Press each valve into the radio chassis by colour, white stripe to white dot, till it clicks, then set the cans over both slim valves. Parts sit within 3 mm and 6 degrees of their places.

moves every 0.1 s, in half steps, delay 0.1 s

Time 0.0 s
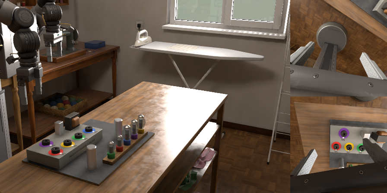C520 R395617561500600500515500599110e342513553 L392602667500600500485500401110e397503725

hold
B500500504
B502500514
B503500528
R505500504 L503500503 B505500541
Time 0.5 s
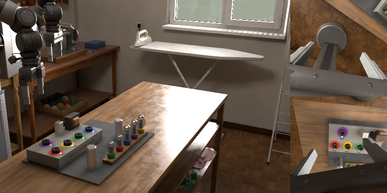C520 R403617566500600500509500600110e348513554 L393602671500600500491500400110e396503728

B506500553
B507500562
B508501569
R499498502 L499500502 B509501574
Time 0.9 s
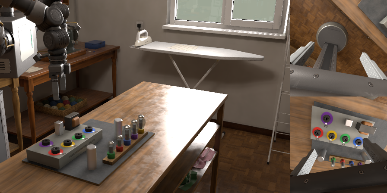C520 R425617582500600500493500600110e375513562 L398602684500600500507500400110e391502742

B509501575
B508501575
B508501570
B508501564
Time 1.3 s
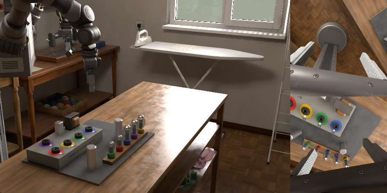C520 R450617609500600500471500596110e405513578 L401603703500600500529500404110e381503757

B507500555
B505500546
R499500497 B503500534
B502500520
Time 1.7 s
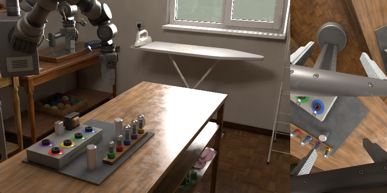C520 R462617629500600500458500591110e422513592 L401603714500600500542500409110e373503765

hold
R498500495
L500500496
hold
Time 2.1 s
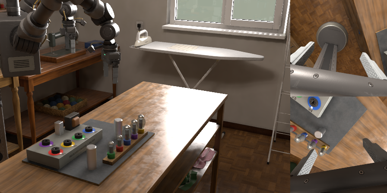C520 R463617630500600500457500590110e423513593 L400603715500600500543500410110e372503766

hold
hold
R504502495500500500460
R510508487500502500460e508518486
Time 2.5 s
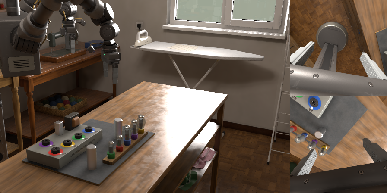C520 R463617629500600500457500590110e423513593 L400603715500600500543500410110e372503766

R521516476500504500460e514532476
R532524466500506500460e517536475
R545534454500508500465
R554542443500508500500
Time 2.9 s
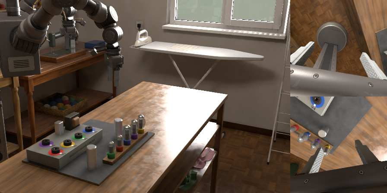C520 R470622622500600500461500592055e427520588 L400603715500600500543500410110e372503766

R562552435500510500500
R563558431498512499500
R563566433498512499500
R558566440499510497500
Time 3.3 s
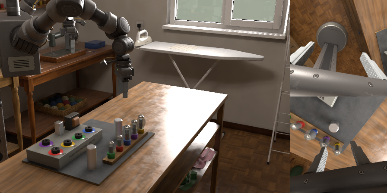C520 R481633610499600500467500594055e433529587 L400603715500600500543500410110e372503766

R547566450501510498500
R537560459500508500500
R528550470498506499500
R519540480499506497500
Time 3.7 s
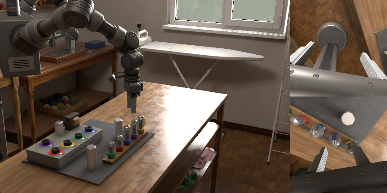C520 R489645601499600500472500596055e439538587 L400603715500600500543500410110e372503766

R510528491
R505518493
R503508499
hold
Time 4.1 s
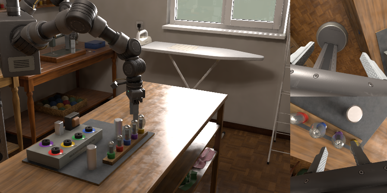C520 R491649599500600500474500597055e441542587 L400603715500600500543500410110e372503766

hold
hold
R498508499
R501520498
R501538498
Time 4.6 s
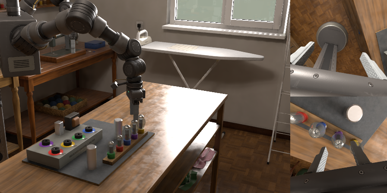C520 R491651599500600500474500597055e441543587 L400603715500600500543500410110e372503766

R500550500
R500556500
R500552500
R500544500
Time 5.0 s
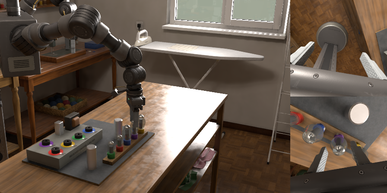C520 R491660599500600500474500597055e445549588 L400603715500600500543500410110e372503766

R500532500500500500500
R499522502
R499512502
R499506502
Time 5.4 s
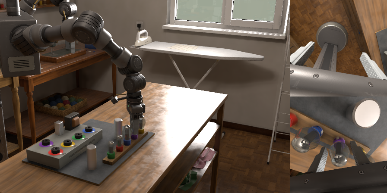C520 R491667599500600500474500597055e446553589 L400603715500600500543500410110e372503766

hold
hold
R500498500500500500474
hold
hold
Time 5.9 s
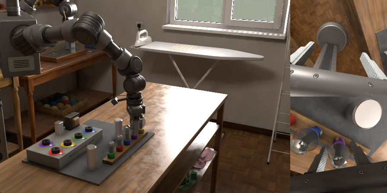C520 R491667599500600500474500597051e446553589 L400603715500600500543500410110e372503766

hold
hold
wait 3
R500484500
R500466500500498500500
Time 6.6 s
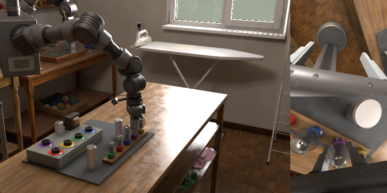C520 R491667599500600500474500597041e446552589 L400603715500600500543500410110e372503766

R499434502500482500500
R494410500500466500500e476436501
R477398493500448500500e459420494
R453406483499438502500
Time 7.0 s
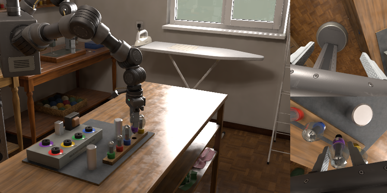C520 R491653599500600500459500591043e441541587 L401603715500600500543500410110e372503766

R425432471499430502500
R403458462499426502500
R390484456501422503500
R389496456502420501500e423466455
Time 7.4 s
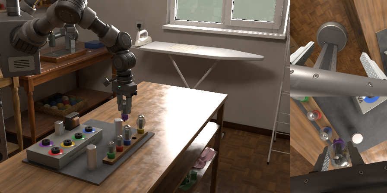C520 R475641593500600500421500561041e426530578 L400603715500600500543500410110e372503766

R388502457500418500500
R387500459500416500500
R387500459499414502500
R388500457499416502500
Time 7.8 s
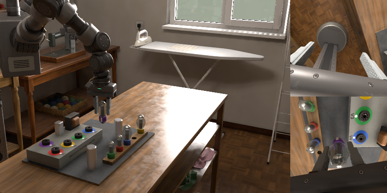C520 R450641584500600500400500501041e410523571 L400603715500600500543500410110e372503766

R389502456500418500500e431468489
R389502456500418500500
R388500457500420500500
R390500458499424502500
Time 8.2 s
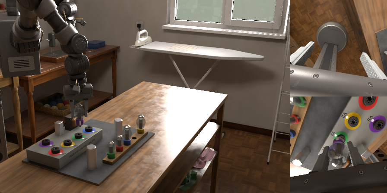C520 R428641575500600500415500447041e395517569 L400603715500600500543500410110e372503766

R393504460499432502500
R402508464499440502500
R422514469500450500500
R441520475500462500500
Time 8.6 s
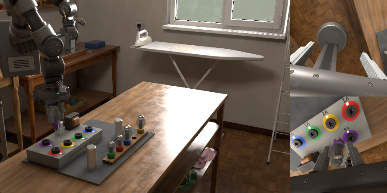C520 R410642568500600500441500419041e382516566 L400603715500600500543500410110e372503766

R465522485499474502500
R483518495499484502500
R494510498
hold
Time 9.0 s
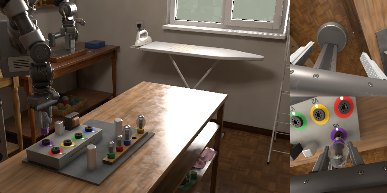C520 R404646566499600500455500411041e380518564 L400603715500600500543500410110e372503766

hold
hold
R503502499500494500500
R505504498500490500500
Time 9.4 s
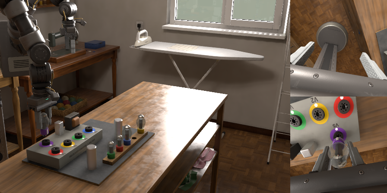C520 R403647565499600500456500410041e380519564 L400603715500600500543500410110e372503766

R505506498501488498500
R503506497501490498500
R501510498
R500514500500496500500
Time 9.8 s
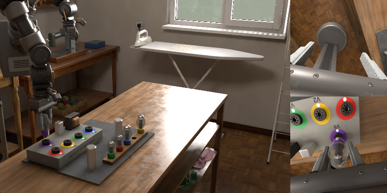C520 R404648565500600500462500407041e381520563 L400603715500600500543500410110e372503766

R499518502
R502520501
R500522500
R500522500
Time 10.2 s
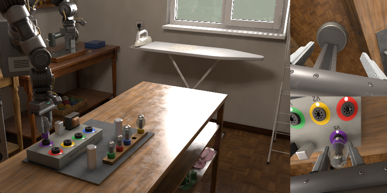C520 R404652565500600500463500407041e383524561 L400603715500600500543500410110e372503766

R499520502
R499518502
R500516500
R500520500
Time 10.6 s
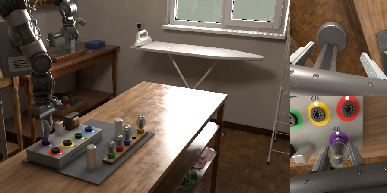C520 R404654565500600500463500407041e384526559 L400602715500600500543500410110e372502766

hold
R503520497
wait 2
R503508497
R503500497
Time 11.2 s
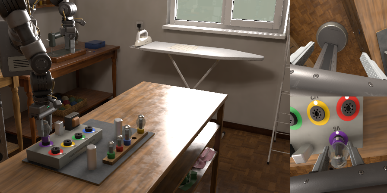C520 R404654565500600500463500407041e384526559 L400603715500600500543500410110e372503766

R503496497
hold
hold
R502498501501500498514
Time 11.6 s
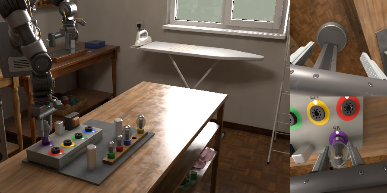C520 R404654565499600500463500407041e384526560 L400602715500600500543500410110e372503766

R501498503
hold
R499500502
hold
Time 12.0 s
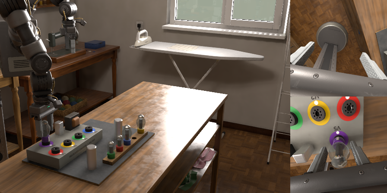C520 R404654565500600500463500407055e383525560 L400602715500600500543500410110e372502766

hold
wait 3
R499488502500508500500
R499470502500516500500
R498442499500532500500
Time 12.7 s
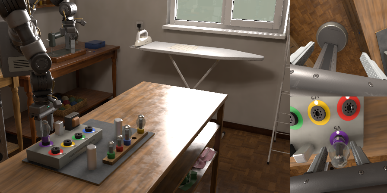C520 R404652565500600500459500409055e382523561 L400603715500600500543500410110e372503766

R502422501500546500500
R514412502499556502500
R533418505499562502500
R563442505500568500500
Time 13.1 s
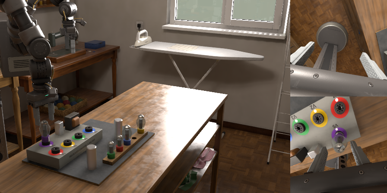C520 R407636566500600500429500429055e378510571 L400602715500600500543500410110e372502766

R592470504500576500500
R607498503500580500500
R611516505500584500489
R610524507500584500500
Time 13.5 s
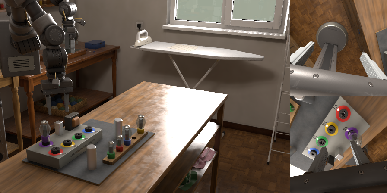C520 R424633567500600500405499468055e390511573 L400603715500600500543500410110e372502766

R610524507500586500500e580544490
R607524508500584500500e575548492
R609524509499586497500e571554491
R610526507499582497500e568558492
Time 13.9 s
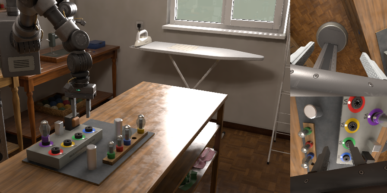C520 R446638568499600500404499526044e406521571 L400603715500600500543500410110e372503766

R608526506500578500500
R602528506500572500500
R593528506498564499500
R576530506499552497500
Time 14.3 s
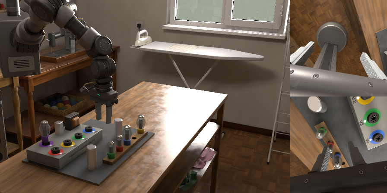C520 R467643569499600500430499571044e420534570 L400603715500600500543500410110e372503766

R557530504499540497500
R532526502501526498500
R514520502500514500500
R504512500500506500500
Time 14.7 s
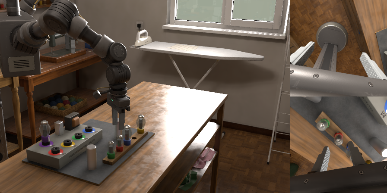C520 R477649570499600500451499587044e426541571 L400603715500600500543500410110e372503766

R500504500
hold
hold
hold
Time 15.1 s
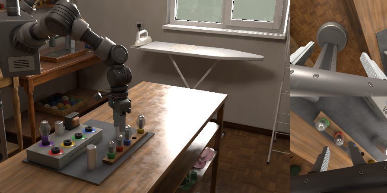C520 R477650570499600500451499587044e426542571 L400603715500600500543500410110e372503766

R500508500
R499520502
R501538503498498499500
R501552503499496497500
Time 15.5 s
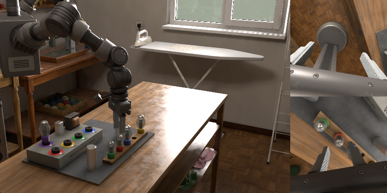C520 R477654570499600500451500587044e427544571 L400603715500600500543500410110e372503766

R500558500e516536498
R500554500
R502542501500498500500
R500534500
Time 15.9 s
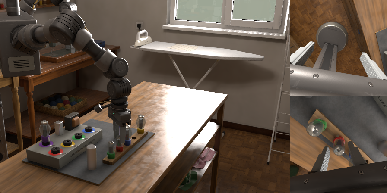C520 R477665570500600500449500586044e431551571 L400603715500600500543500410110e372503766

R500524500
R499514502
hold
R498502499
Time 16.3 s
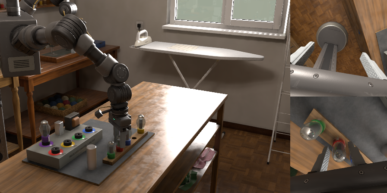C520 R477668570500600500449500586044e432554571 L400603715500600500543500410110e372503766

R498500499
R500500500500500500471
hold
hold
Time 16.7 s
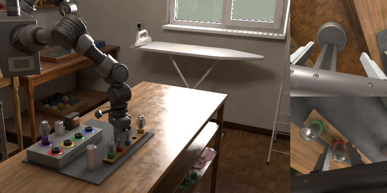C520 R477668570500600500449500586027e432554571 L400603715500600500543500410110e372503766

hold
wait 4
R500486500
R497468501500496500500
R492440499500480500500
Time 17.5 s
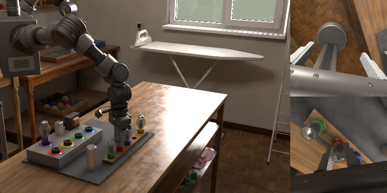C520 R477664570500600500447500585026e431552570 L401603715500600500543500410110e372503766

R480422496500460500500
R458420487500436500500e456418501
R434432477500422500500e449416503
R415452469500414500500e445422503
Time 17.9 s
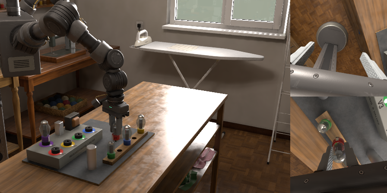C520 R468649567501600500415501553026e423537570 L400603715500600500543500410110e372503766

R411470469500412500500
R409484469499410502500
R411490469499412502500
R410492467499410502500
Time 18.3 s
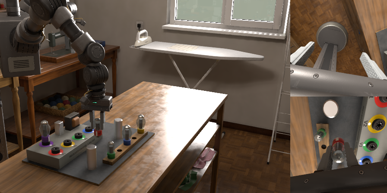C520 R450646560500600500400500495026e413526571 L400603715500600500543500410110e372503766

R411492469500412500500
R407490468500410500500e468466508
R407492468500412500500
R411494469499416502500
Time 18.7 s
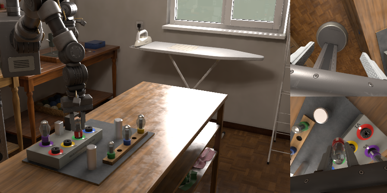C520 R432645554500600500421500439026e406520572 L400603715500600500543500410110e372503766

R417500470499426502500
R432508476500442500500
R448514480500456500500
R468518489500470500500
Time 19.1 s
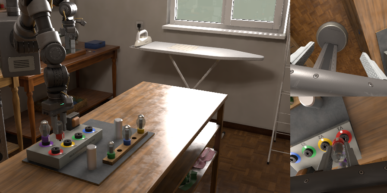C520 R420646550500600500447500415026e401518571 L400603715500600500543500410110e372503766

R484516496500482500500
R496510500500490500500
hold
R500500500
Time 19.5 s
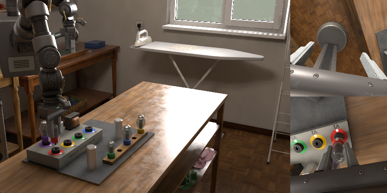C520 R418648549500600500455500411026e402520569 L400603715500600500543500410110e372503766

hold
hold
R498508499500498500500
R498518499
R498524499500498500500
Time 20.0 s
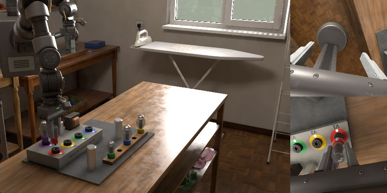C520 R418651549500600500456500410026e402521568 L400603715500600500543500410110e372503766

R500526500
R500526500
R500524500
R500522500
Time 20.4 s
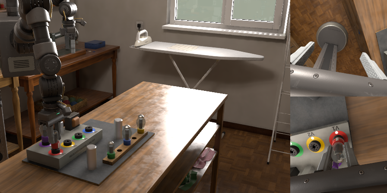C520 R418656549500600500456500410026e403526566 L400603715500600500543500410110e372503766

R500520500
R501522498
R501526498
R501528498
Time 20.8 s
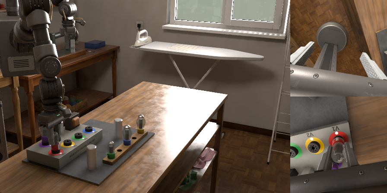C520 R418656549500600500456500410026e404527565 L400603716500600500543500410110e372503766

hold
hold
R501514498
R501500498
R500498500
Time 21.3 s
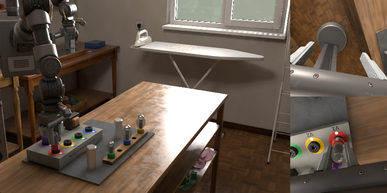C520 R418656549500600500456500410026e404527565 L400603715500600500543500410110e372503766

hold
hold
hold
hold
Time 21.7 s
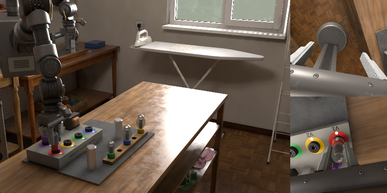C520 R418656549500600500456500410026e403526566 L400602715500600500543500410110e372503766

R500498500500500500517
hold
hold
hold
hold
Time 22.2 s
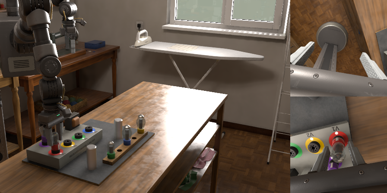C520 R418656549500600500456500410043e403526566 L400603715500600500543500410110e372503766

R500500500
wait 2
R500486500500494500500
R500468500500486500500
R501440503500472500500
R504418506500458500500e494436550
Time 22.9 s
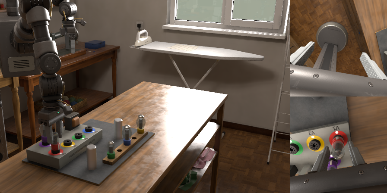C520 R418648549500600500468500405043e402521569 L400603715500600500543500410110e372503766

R522414520500448500500
R543422537500444500500
R566450556500438500500
R581476566501432503500
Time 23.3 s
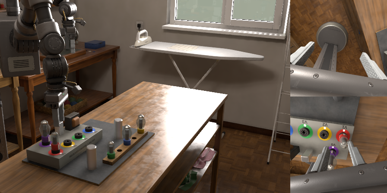C520 R425635555500600500502500400043e404510581 L400602715500600500543500410110e372503766

R588500569502430501500
R591510573502428501500e553510529
R589514572500426500500e536520506
R587514573500426500511e526528489
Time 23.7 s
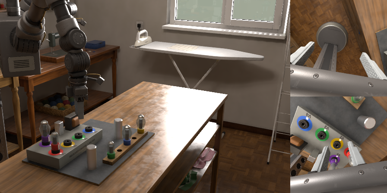C520 R445636571499600500556500417043e414511586 L401603715500600500543500410110e372503766

R587512573501426498500e527534483
R588514574501424498500e543534501
R589514572500424500500e554534512
R589514572500426500500
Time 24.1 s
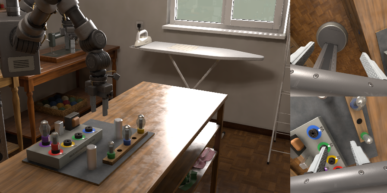C520 R463639586499600499590500456054e422518586 L400602715500600500543500410110e372503766

R590512575503428499500e563532535
R588512574503428499500e562534539
R587512571501430498500e559538535
R586514569500434500500e559542540
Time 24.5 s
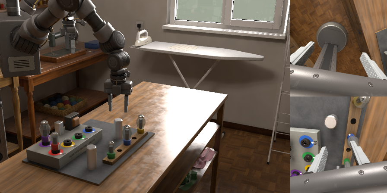C520 R478641598499600500600501499054e435524594 L400603715500600500543500410110e372502766

R584516568500438500500e557542545
R579520565501444498500e553542548
R564522555501454498500e544540540
R548526542501466498500
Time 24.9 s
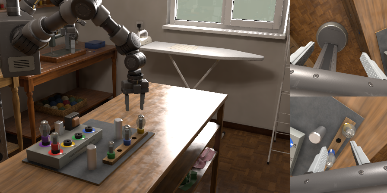C520 R494645611499600500593501537054e446533603 L401603715500600500543500410110e372503766

R529524523500478500500
R515520511501486498500
R505512504
hold
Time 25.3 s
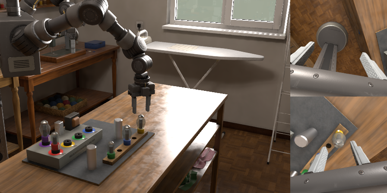C520 R498650614500600500588500547054e449537607 L400603715500600500543500410110e372503766

R498500499500500500500
R498498499
hold
R500506500500502500500
R498520499500506500500
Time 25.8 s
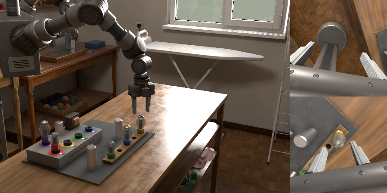C520 R498650614500600500589500546054e449537607 L400603715500600500543500410110e372503766

R499538497500512500500
R501556498500518500500
R500564500500520500500
R500560500500516500500
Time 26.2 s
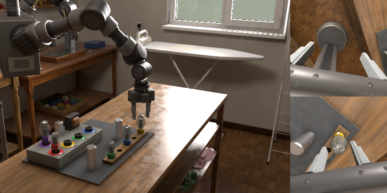C520 R498660614499600500593501537054e453544607 L400603715500600500543500410110e372503766

R499544502
R498526499501504498500
R497512501
R499504502
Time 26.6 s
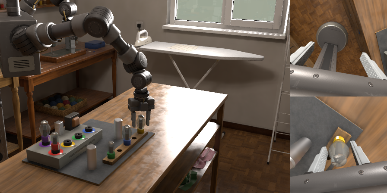C520 R498666614500600500594500533054e454549606 L400603715500600500543500410110e372503766

hold
hold
R500500500500500500474
hold
hold
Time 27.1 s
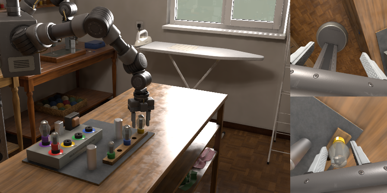C520 R498667614500600500594500533042e454549606 L400603715500600500543500410110e372503766

hold
hold
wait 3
R500486500
R500468500500502500500
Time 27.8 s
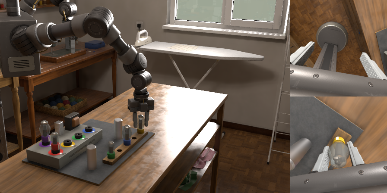C520 R498666614500600500594500533041e454549606 L400603715500600500543500410110e372503766

R499438502500514500500
R496416500499530502500
R484404491498548499500
R467408480500560500500
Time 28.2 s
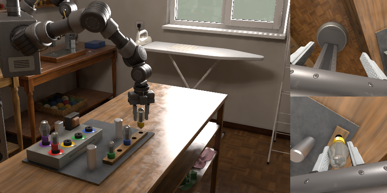C520 R497651614500600500599500515041e449539603 L400603715500600500543500410110e372503766

R443428461500568500500
R421452445499574502500e431472411
R409478438499576502500e428492403
R405494437499578502500
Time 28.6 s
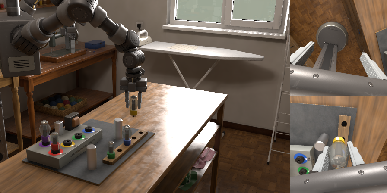C520 R483640604501600500594499466041e435532587 L400602715500600500543500410110e372503766

R405502437499580502500
R403502436499584502500
R403502436500584500500
R403504436500584500500e411502437
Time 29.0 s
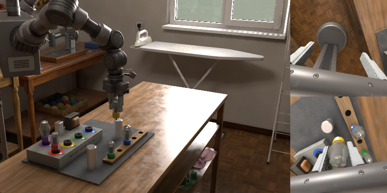C520 R467640593500600500566500425041e418535569 L400603715500600500543500410110e372503766

R405504437499582502500
R403502436499580502500
R404502438499578502500
R404502438499574502500
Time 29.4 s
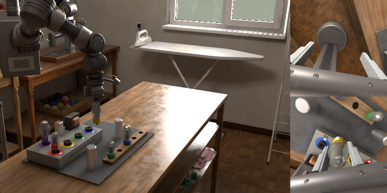C520 R446641579500600500510500400041e401532561 L400603715500600500543500410110e372503766

R410506441499568502500
R418510446500558500500
R436516456500546500500
R453520467497534501500
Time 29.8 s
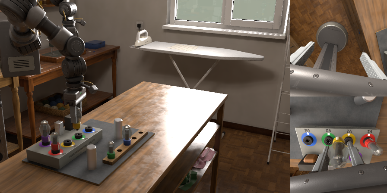C520 R429643568500600501469501405041e387528559 L400602715500600500543500410110e372503766

R472520480497524501500
R486516492500514500500
R496510498500506500500
hold
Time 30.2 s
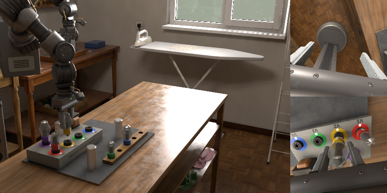C520 R426647565500600500458500409041e386529558 L400603715500600500543500410110e372503766

hold
R500498500
hold
R500504500
R497512501
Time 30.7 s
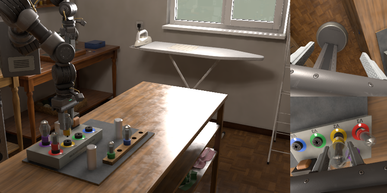C520 R426647565500600500458500409041e386530557 L400603715500600500543500410110e372503766

R497522501
R499526502
R500526500
R500524500
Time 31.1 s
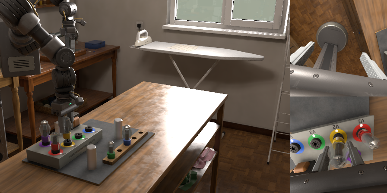C520 R425652565500600500458500409041e388533556 L400603715500600500543500410110e372503766

R499524502
R499524502500498500500
R500520500
R500524500
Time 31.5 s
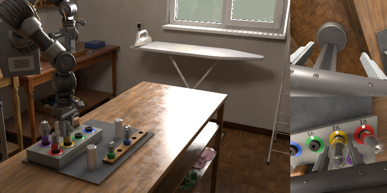C520 R425655565501600500458500409041e389535555 L400602715500600500543500410110e372502766

R500526500
hold
hold
R500512500
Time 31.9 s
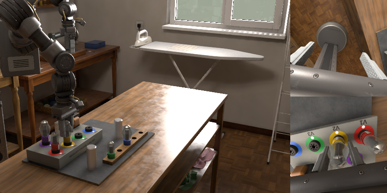C520 R425655565501600500458500409041e389536555 L400603715500600500543500410110e372503766

R500500500
R500496500
hold
hold
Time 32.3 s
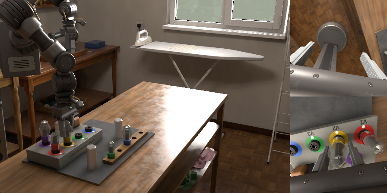C520 R425655565500600500458500409041e389535555 L400603715500600500543500410110e372503766

hold
hold
R500500500500500500500
hold
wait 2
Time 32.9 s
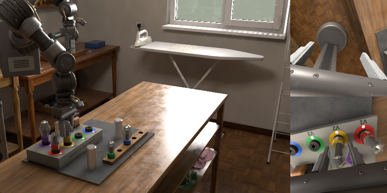C520 R425655565500600500458500409041e389535555 L400602715500600500543500410110e372503766

R500500500500500500514
hold
hold
hold
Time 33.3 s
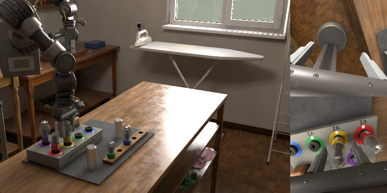C520 R425655565500600500458500409055e389535555 L400603715500600500543500410110e372503766

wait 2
R499484502500512500500
R499466502500526500500
R500440500500552500500
R500424500500574500500
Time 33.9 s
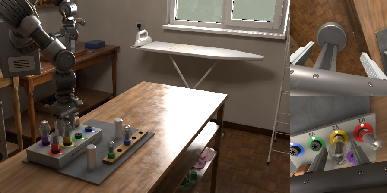C520 R425649565500600500442500418055e386531557 L400603715500600500543500410110e372503766

R512418498498588499500
R524424495500594500500
R545450491500596500500
R564478486500596500500
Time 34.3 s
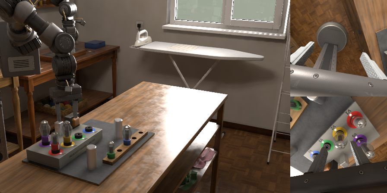C520 R430634564501600500405500468055e382523561 L400602715500600500543500410110e372503766

R576502484500596500500
R574516483500596500489
R572524484500596500500
R569528485500594500500
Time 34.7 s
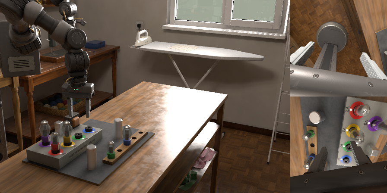C520 R445636561500600500405500533044e393531559 L401603715500600500543500410110e372503766

R569528485500596500500
R569530485500594500500
R573534485498596499500
R573540485498592499500
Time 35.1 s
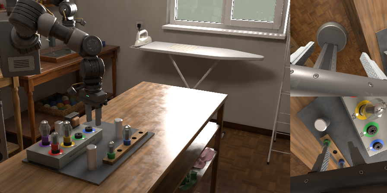C520 R459642558500600500446500584044e404544556 L400603715500600500543500410110e372503766

R564542486500582500500
R550542489500568500500
R531534493498548499500
R514524497498528499500
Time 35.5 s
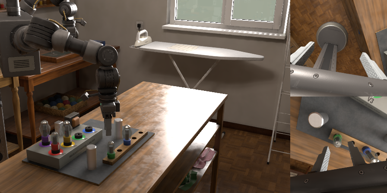C520 R469650556499600500491500600044e413558556 L401603715500600500543500410110e372503766

R504510500499512497500
hold
R500498500500500500500
hold
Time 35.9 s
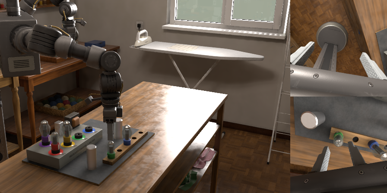C520 R470652556500600500497500600044e413560556 L400603715500600500543500410110e372503766

hold
hold
R500512500
R500526500500502500500
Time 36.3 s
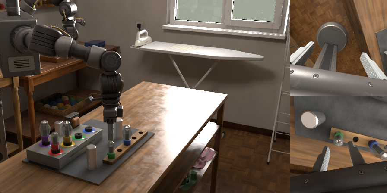C520 R470653556500600500497500600044e413560556 L400603715500600500543500410110e372503766

R500546500500504500500
R500558500500506500500
R500558500
R500548500
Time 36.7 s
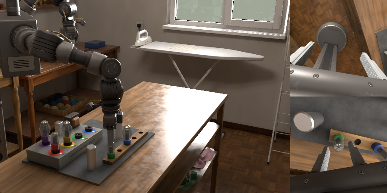C520 R470661556499600500499500600044e415568556 L400603715500600500543500410110e372503766

R500532500
R500520500
hold
hold
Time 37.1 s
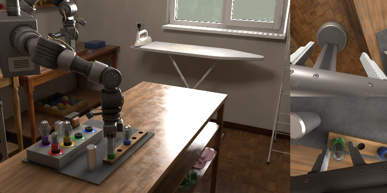C520 R470668555500600500500500600044e416572556 L400603715500600500543500410110e372503766

hold
R497500501500502500471
hold
hold
hold
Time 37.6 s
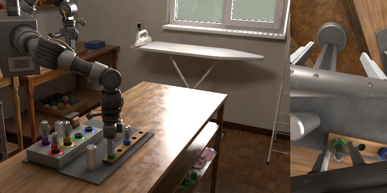C520 R470668555500600500500500600030e415571556 L400603715500600500543500410110e372503766

hold
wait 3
R500484500
R500468500498496499500
R497446503498472499500
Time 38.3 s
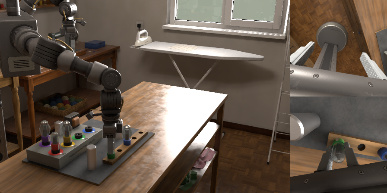C520 R470665555500600500500500600027e415569556 L400603715500600500543500410110e372503766

R491434507500446500500
R480432516502426501500
R471442523502416501500
R463456526500412500500
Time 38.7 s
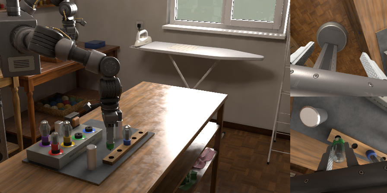C520 R468654557500600500463500593027e412555556 L400603715500600500543500410110e372503766

R460466529500408500500
R456476532502410501500
R454480533502410501500
R454486533500410500500
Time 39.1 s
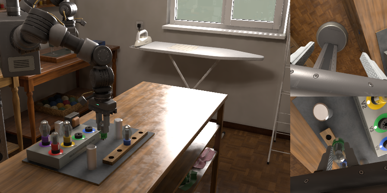C520 R458648564500600500411500546027e407543558 L400603715500600500543500410110e372503766

R454488533500410500500
R454492533500410500500
R453492535500412500500
R452494536500410500500
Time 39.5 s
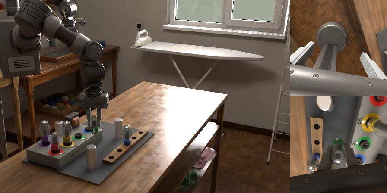C520 R449646571501600500401500486027e402536559 L400603715500600500543500410110e372503766

R450494536501410503500
R450496536499408502500
R450500537500412500500
R456506533500422500500e491486505
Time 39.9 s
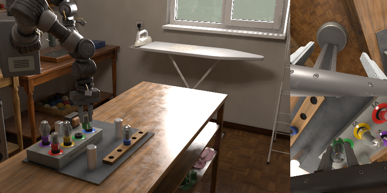C520 R439645578500600499428500430027e399531561 L400603715500600500543500410110e372503766

R460514529502436501500e498494504
R475516518502456501500
R488514508500472500500
R497510503500486500500
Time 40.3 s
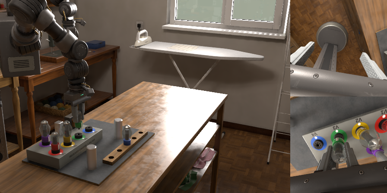C520 R434648582500600500454500411027e400530561 L400603715500600500543500410110e372503766

hold
hold
hold
R500508500500502500500
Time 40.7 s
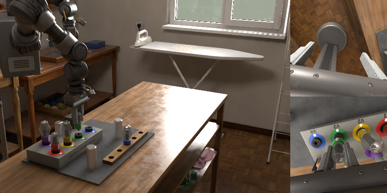C520 R434649582500600500458500409027e400531561 L400603715500600500543500410110e372503766

R499516497
R499524497
R500526500
R499526502
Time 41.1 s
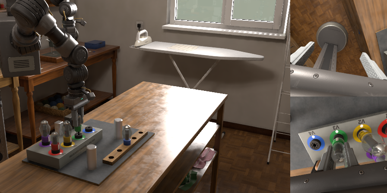C520 R434653582500600500457500410027e402534560 L400603715500600500543500410110e372503766

R500524500
R500520500
R500520500
R500522500
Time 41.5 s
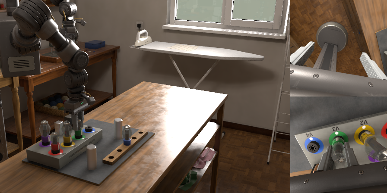C520 R433656582500600500457500410027e403537559 L400602715500600500543500410110e372503766

R500526500
hold
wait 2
R500512500
R500500500
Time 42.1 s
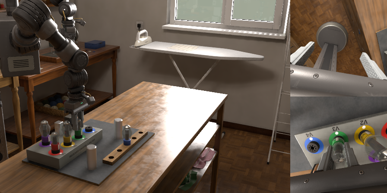C520 R433656582500600500457500410027e403538559 L400603715500600500543500410110e372503766

R500496500
hold
hold
hold
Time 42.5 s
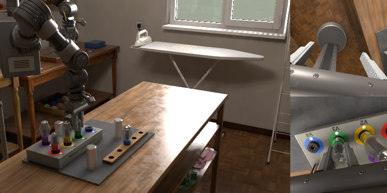C520 R433656582500600500457500410027e403537559 L400603715500600500543500410110e372503766

hold
R500500500
hold
hold
hold
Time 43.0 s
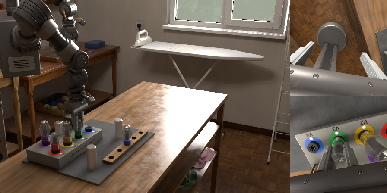C520 R433656582500600500457500410027e403537559 L400602715500600500543500410110e372503766

R500500500500500500517
hold
hold
hold
hold
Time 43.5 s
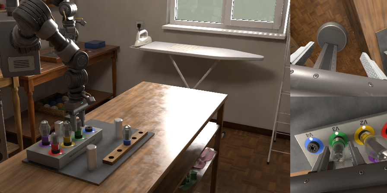C520 R434656582500600500457500410044e403537559 L400603715500600500543500410110e372503766

hold
R499484502500490500500
R500466500500478500500
R502442501500460500500
R506428502500442500500
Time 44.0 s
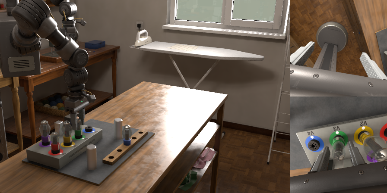C520 R434652582500600500466500406044e400532561 L400603715500600500543500410110e372503766

R527432503500428500500
R553450503500422500500
R578474505499414502500
R591492505499410502511
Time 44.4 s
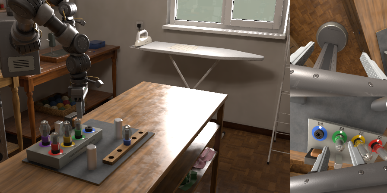C520 R440639582500600500515500401044e401526565 L400602715500600500543500410110e372503766

R594504504502406501500e567518521
R591510505502408501500
R590512507501408498500
R592512508501406498500
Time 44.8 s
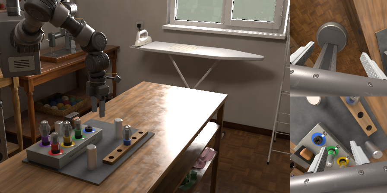C520 R461641583499600500576501436055e415530570 L400603715500600500543500410110e372503766

R593516506501408498500
R594520504500412500500
R578526505498428499500
R563526505499442497500
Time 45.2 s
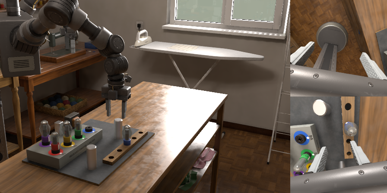C520 R477644584499600500599501483055e430534579 L400603715500600500543500410110e372503766

R538524503501462498500
R517520501501476498500
R504512500
hold
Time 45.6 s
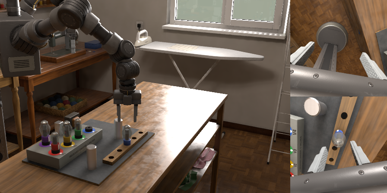C520 R484649585499600500600501509055e435537583 L400603715500600500543500410110e372503766

hold
R500498500500500500500
hold
R498500499
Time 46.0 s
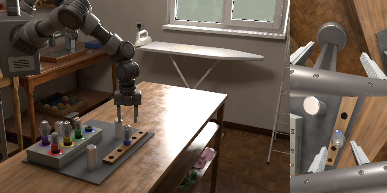C520 R485649585500600500600500509055e435537583 L400603715500600500543500410110e372503766

R497506501
R497514501
R497528501
R497544501500502500500
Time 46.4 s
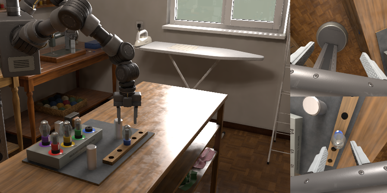C520 R484653585500600500600500509055e436539583 L400603715500600500543500410110e372503766

R497556501
R500556500500502500500
R500548500
R498538499
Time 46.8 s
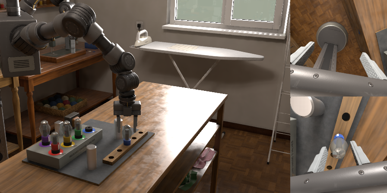C520 R484663585499600500600501508055e440546583 L400603715500600500543500410110e372503766

R497528501
R499518502
R502510501
R500504500
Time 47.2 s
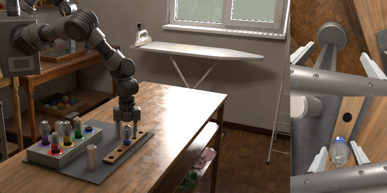C520 R484667585500600500600500508055e441549583 L400603715500600500543500410110e372503766

hold
R499498502500500500474
hold
hold
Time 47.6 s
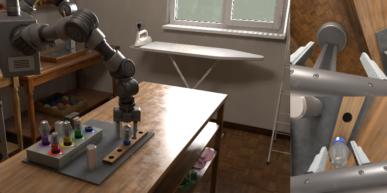C520 R484667585500600500600500508042e441549583 L400603715500600500543500410110e372503766

hold
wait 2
R500486500
R498468499500504500500
R493440501500526500500
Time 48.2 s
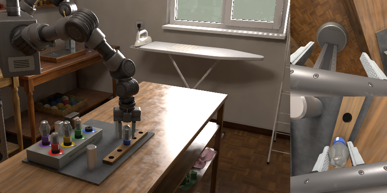C520 R484665585500600500600500507041e440547583 L400603715500600500543500410110e372503766

R482424506500552500500
R465422511500576500500
R449436518500586500500
R437454521499592502500
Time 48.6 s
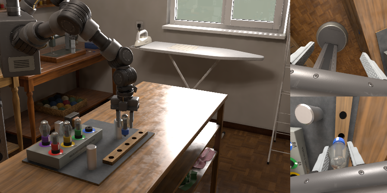C520 R478650587500600500592500462041e430539576 L400603715500600500543500410110e372503766

R432470522499592502500
R430480523499592502500
R430486523500592500500
R427488524500592500500e457494473
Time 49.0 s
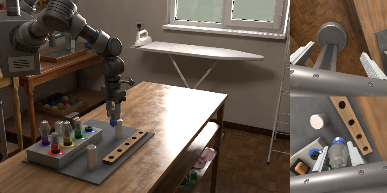C520 R464645591500600500552500414041e420538568 L400603715500600500543500410110e372503766

R427492524500592500500e461492479
R425494525499592502500e466490484
R425498525501588503500e469492485
R432504522501576503500
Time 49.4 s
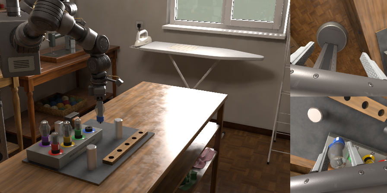C520 R451644596500600500499500400041e413536564 L400603715500600500543500410110e372503766

R447512517500560500500
R467516512500540500500
R482516506500524500500
R495510502
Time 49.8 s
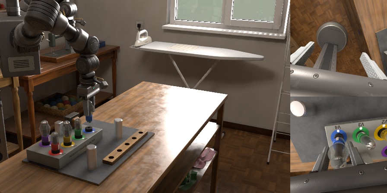C520 R442646599500600500463500407041e411537563 L400603715500600500543500410110e372503766

R499504502500504500500
hold
hold
hold
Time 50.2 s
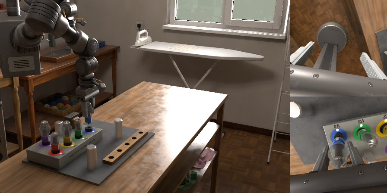C520 R442647599500600500460500408041e411538563 L400603715500600500543500410110e372503766

R501508498
R501518498
R499524497
R500526500
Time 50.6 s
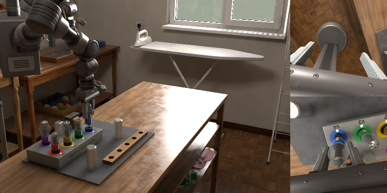C520 R442650599500600500460500408041e412541562 L400603715500600500543500410110e372503766

R500526500
R499524502
R498522499
R498520499
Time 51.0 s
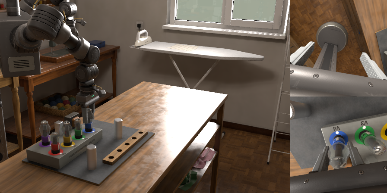C520 R442655599500600500460501408041e414545561 L400603715500600500543500410110e372503766

R498522499
R498526499
hold
R498528499498502504500
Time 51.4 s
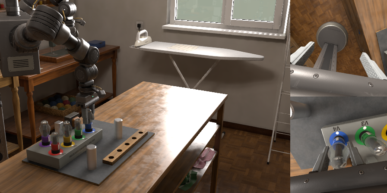C520 R442655599501600500460501408041e414546561 L400603715500600500543500410110e372503766

hold
hold
hold
R498512499
R498500499
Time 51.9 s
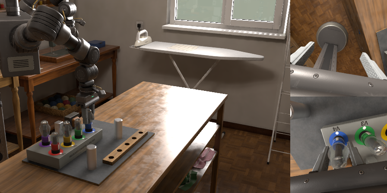C520 R442655599501600499460500408041e414546561 L400603715500600500543500410110e372503766

R498496499
hold
hold
R500496500
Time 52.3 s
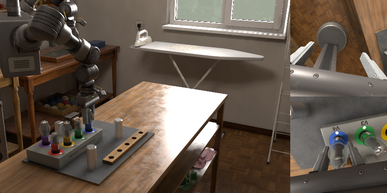C520 R442655599500600500460500408041e414545561 L400603715500600500543500410110e372503766

hold
R500500500500500500500
hold
hold
hold
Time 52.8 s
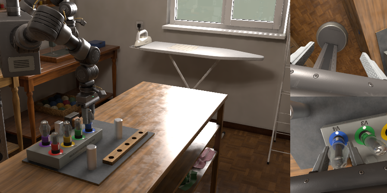C520 R442655599500600500460500408041e414545561 L400602715500600500543500410110e372503766

R500500500500500500514
hold
hold
hold
hold
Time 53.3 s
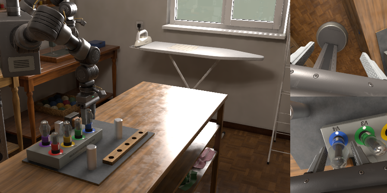C520 R442655599500600500460500408055e414545561 L400603715500600500543500410110e372503766

hold
R498486499
R498470499
R500444500500502500500
R501424503
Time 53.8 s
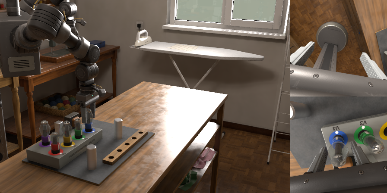C520 R442651598500600500460500408055e412540562 L400603715500600500543500410110e372503766

R509416504500502500500
R521426507
R546456515500502500500
R571486521500502500503e547498528
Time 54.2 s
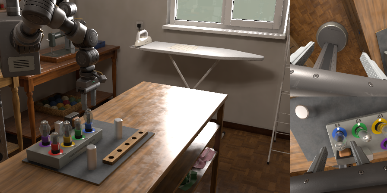C520 R444636599500600500459500409055e409530566 L400602715500600500543500410110e372503766

R587518525e574518535
R592538528500502500500e583528541
R586550527e582534543
R576552525501502498500
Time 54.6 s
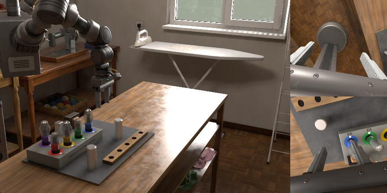C520 R464641605499600500457499410058e425534574 L401603715500600500543500410110e372503766

R560548518501502498500
R542544513
R526536506
R512524503
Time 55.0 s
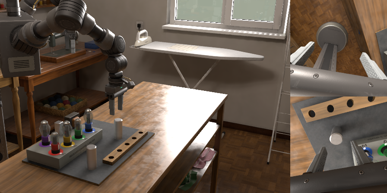C520 R472649608499600500456500410058e434540580 L400603715500600500543500410110e372503766

hold
hold
hold
hold
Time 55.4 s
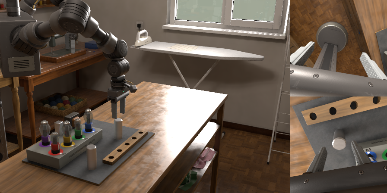C520 R473651608500600500456500410058e435541580 L400603715500600500543500410110e372503766

R498512499
R498524499
R498540499
R498550499
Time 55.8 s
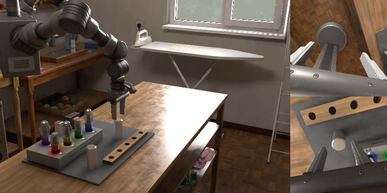C520 R473654608500600500457500410058e437543581 L400603715500600500543500410110e372503766

R498550499
R500542500
R499528502
R499516502
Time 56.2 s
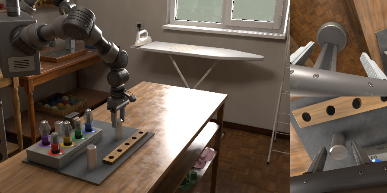C520 R473664608500600500456500410058e440548582 L400603715500600500543500410110e372503766

R500506500
hold
hold
R500500500500500500474
hold
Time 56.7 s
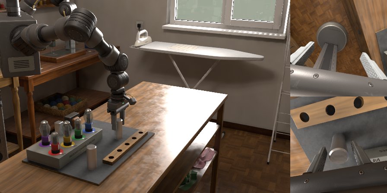C520 R473665608500600500457500410058e440549582 L400603715500600500543500410110e372503766

hold
hold
hold
hold
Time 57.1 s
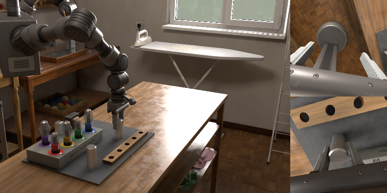C520 R473665608500600500457500410039e440549582 L400603715500600500543500410110e372503766

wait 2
R499484502500500500490
R499464502
R500432500
R498406499
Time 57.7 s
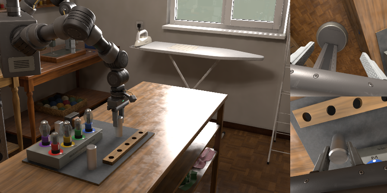C520 R473656608500600500457500410038e438545581 L401603715500600500543500410110e372503766

R498386499
R494382500
R476388486
R454400470
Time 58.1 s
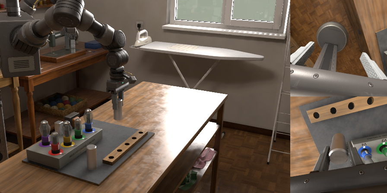C520 R472636607500600500457500410038e427532578 L400603715500600500543500410110e372503766

R429426453
R412448441e401476446
R400470434e395484445
R398482433e391484455
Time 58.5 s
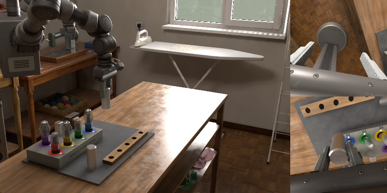C520 R456624596501600501456501410038e407527567 L400602715500600500543500410110e372503766

R401492437
R406500439
R425512451
R446524464
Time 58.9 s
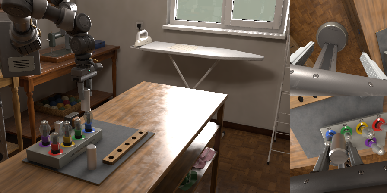C520 R438624585500600501456501410038e388525561 L400603715500600500543500410110e372503766

R470528479
R487526490
hold
hold
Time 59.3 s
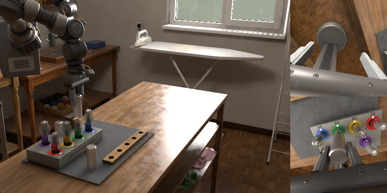C520 R434629582500600500456500410038e385527559 L401603715500600500543500410110e372503766

hold
hold
R500500500
R500504500
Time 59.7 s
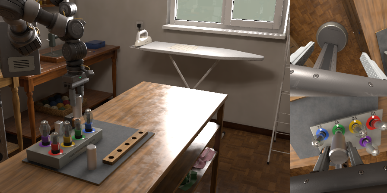C520 R433629582500600500456500410038e385527559 L400603715500600500543500410110e372503766

R500512500
R500524500
R500540500
R500550500
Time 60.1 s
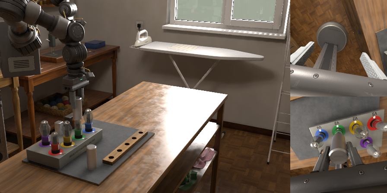C520 R433635582500600500457500410038e388530558 L400603715500600500543500410110e372503766

R500556500
R500556500
R500552500
R498544499
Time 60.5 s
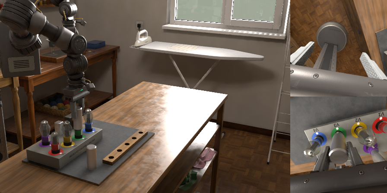C520 R434644582500600500457500410038e393537555 L400603715500600500543500410110e372503766

R498538499
R500532500
R499526502
R499518502
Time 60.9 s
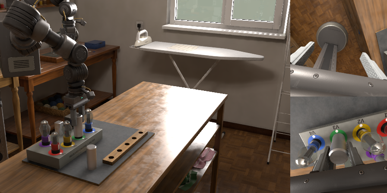C520 R434651582500600500456500410038e396542554 L400603715500600500543500410110e372503766

R499512502
R500506500
hold
hold
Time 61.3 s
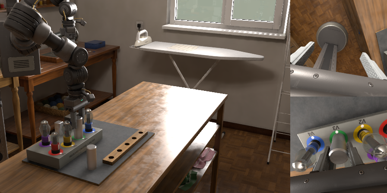C520 R433653582500600500456500410038e396543554 L400603715500600500543500410110e372503766

hold
R500500500
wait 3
R500500500500500500516
hold
hold
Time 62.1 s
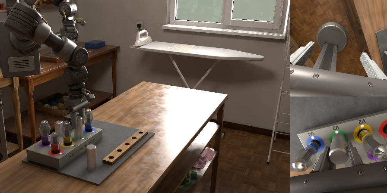C520 R434653582500600500457500410054e396543554 L400603715500600500543500410110e372503766

hold
hold
hold
R500486500
R500470500
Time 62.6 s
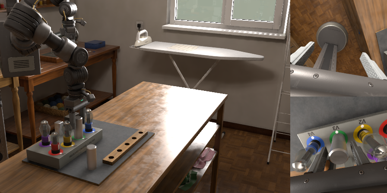C520 R434652582500600500457500410054e396542554 L400603715500600500543500410110e372503766

R500442500
R502422496
R511420479
R522440457
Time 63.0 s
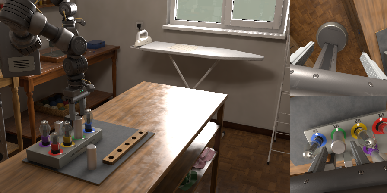C520 R435637579500600500457500410054e390533556 L400603715500600500543500410110e372503766

R536474430
R546504411500500500503
R550528402
R549540403
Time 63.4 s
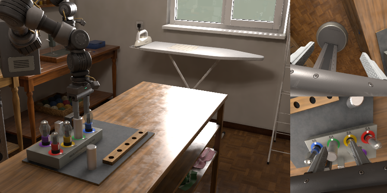C520 R443637564500600501456501410057e391534557 L400603715500600500543500410110e372503766

R544544410
R542546416
R536546430
R526544448
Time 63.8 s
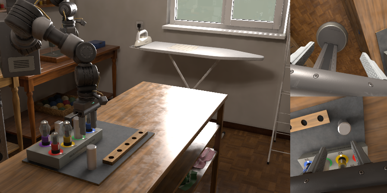C520 R451646547500600501456501410057e399543555 L400603715500600500543500410110e372503766

R515536469
R506526485
R502512496498500499500
R500504500
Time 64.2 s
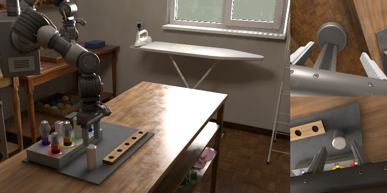C520 R453652543500600500457500410057e402547554 L400603715500600500543500410110e372503766

hold
hold
hold
R498508499
R498520499
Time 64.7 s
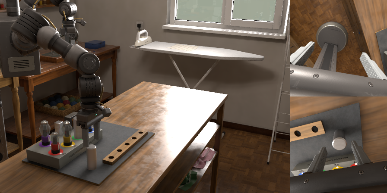C520 R453652543500600500457500410057e402547554 L400603715500600500543500410110e372503766

R498538499
R500550500
R500550500
R500540500
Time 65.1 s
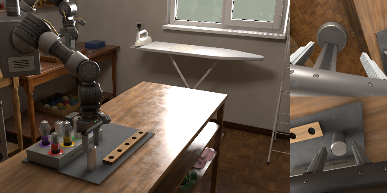C520 R453662543500600500457500410057e404553554 L400603715500600500543500410110e372503766

R498526499
R499514502
R500506500
hold
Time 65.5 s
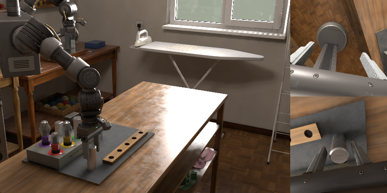C520 R453665543500600500457500410057e405555553 L400603715500600500543500410110e372503766

hold
R497500501500500500474
hold
hold
R500498500
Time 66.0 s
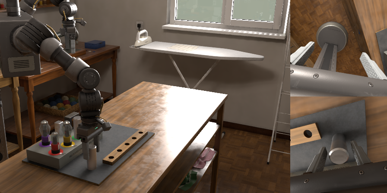C520 R453665543500600500457500410039e405555553 L400603715500600500543500410110e372503766

hold
hold
hold
R500500500500500500490
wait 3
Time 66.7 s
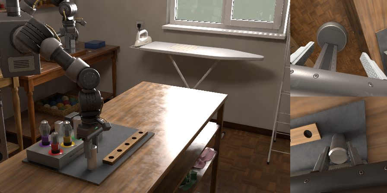C520 R453665543500600500457500410038e405555553 L400603715500600500543500410110e372503766

hold
R499486502
R497468501
R490440502
R481420505
R462406508
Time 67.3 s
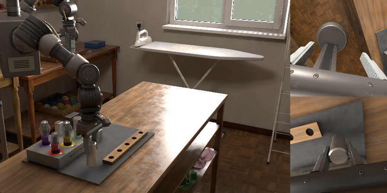C520 R452657543500600500457500410038e402548554 L401603715500600500543500410110e372503766

R445404512
R432410513e426424512
R425416514e420430514
R418424514e416434519
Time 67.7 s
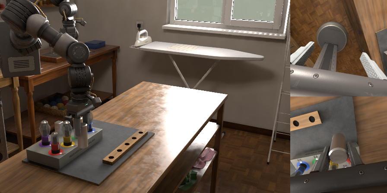C520 R439637545501600499457500410038e387532557 L400603715500600500543500410110e372503766

R416428515e416438524
R420440514
R427456513
R443486511
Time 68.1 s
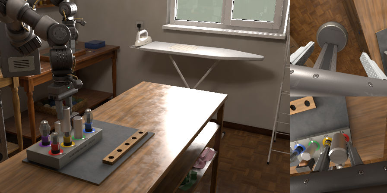C520 R425626548500600500456500410038e371521561 L400603715500600500543500410110e372503766

R460510507
R479524504
R491522501
hold
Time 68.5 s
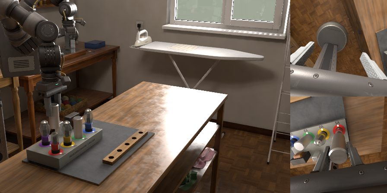C520 R418628549500600500456500410038e367522561 L400603715500600500543500410110e372503766

hold
hold
hold
R500500500
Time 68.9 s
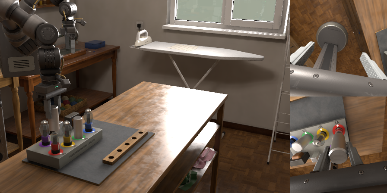C520 R418628549500600500457500410038e367522561 L400603715500600500543500410110e372503766

R501506498
R501512498
R500524500
R500540500
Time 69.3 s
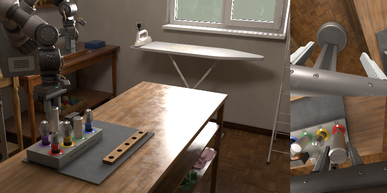C520 R418630549500600500456500410038e368524560 L400603715500600500543500410110e372503766

R498552499
R499556497
R500556500
R499550502
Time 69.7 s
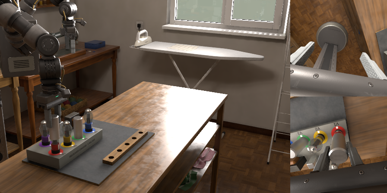C520 R418642549500600500457500410038e371530556 L400603715500600500543500410110e372503766

R499544502
R499538502
R500532500
R500526500
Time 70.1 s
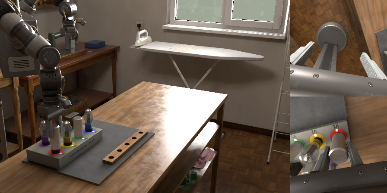C520 R418650549500600500456500410038e374535553 L400603715500600500543500410110e372503766

R500518500
R500512500
R500506500
hold
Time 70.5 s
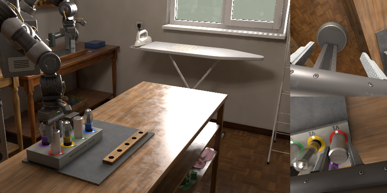C520 R418653549500600500456500410038e375537552 L400603715500600500543500410110e372503766

hold
hold
R500502500499500502517
hold
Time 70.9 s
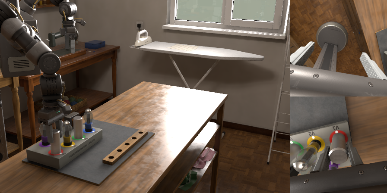C520 R418653549500600500456500410046e375537552 L400603715500600500543500410110e372503766

hold
hold
hold
hold
hold
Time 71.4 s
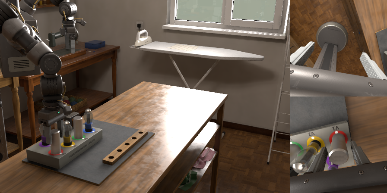C520 R418653549499600500456499410055e376537552 L400603715500600500543500410110e372503766

R500486500
R500470500
R498442499
R497420501
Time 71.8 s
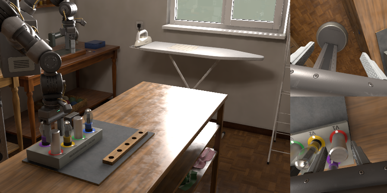C520 R418649549499600500456499410055e374533554 L400603715500600500543500410110e372503766

R491406505
R484406508
R475422513
R470442516
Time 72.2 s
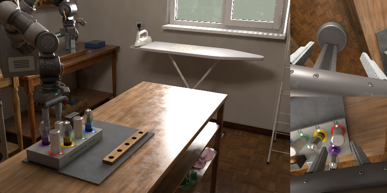C520 R416631550499600499456499410055e366522561 L400603715500600500543500410110e372503766

R473464513
R482480508
R492490503e484500502
Re490504498
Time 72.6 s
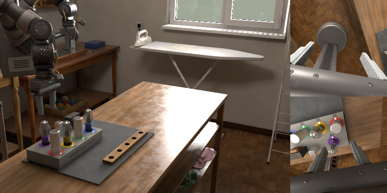C520 R411624552499600499456499410055e361518564 L400603715500600500543500410110e372503766

hold
R500500500500500500500
hold
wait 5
R497500501
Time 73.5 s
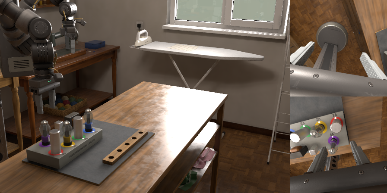C520 R411624552500600500456500410055e361518564 L400603715500600500543500410110e372503766

hold
hold
hold
hold
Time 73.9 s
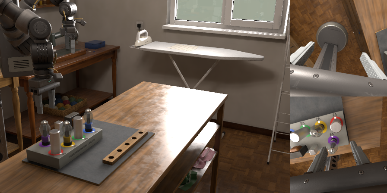C520 R411624552500600500456500410055e360519564 L400603715500600500543500410110e372503766

hold
hold
hold
hold
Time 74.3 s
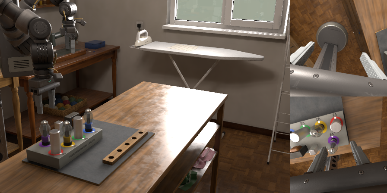C520 R411624552500600500456500410055e360519564 L400603715500600500543500410110e372503766

done
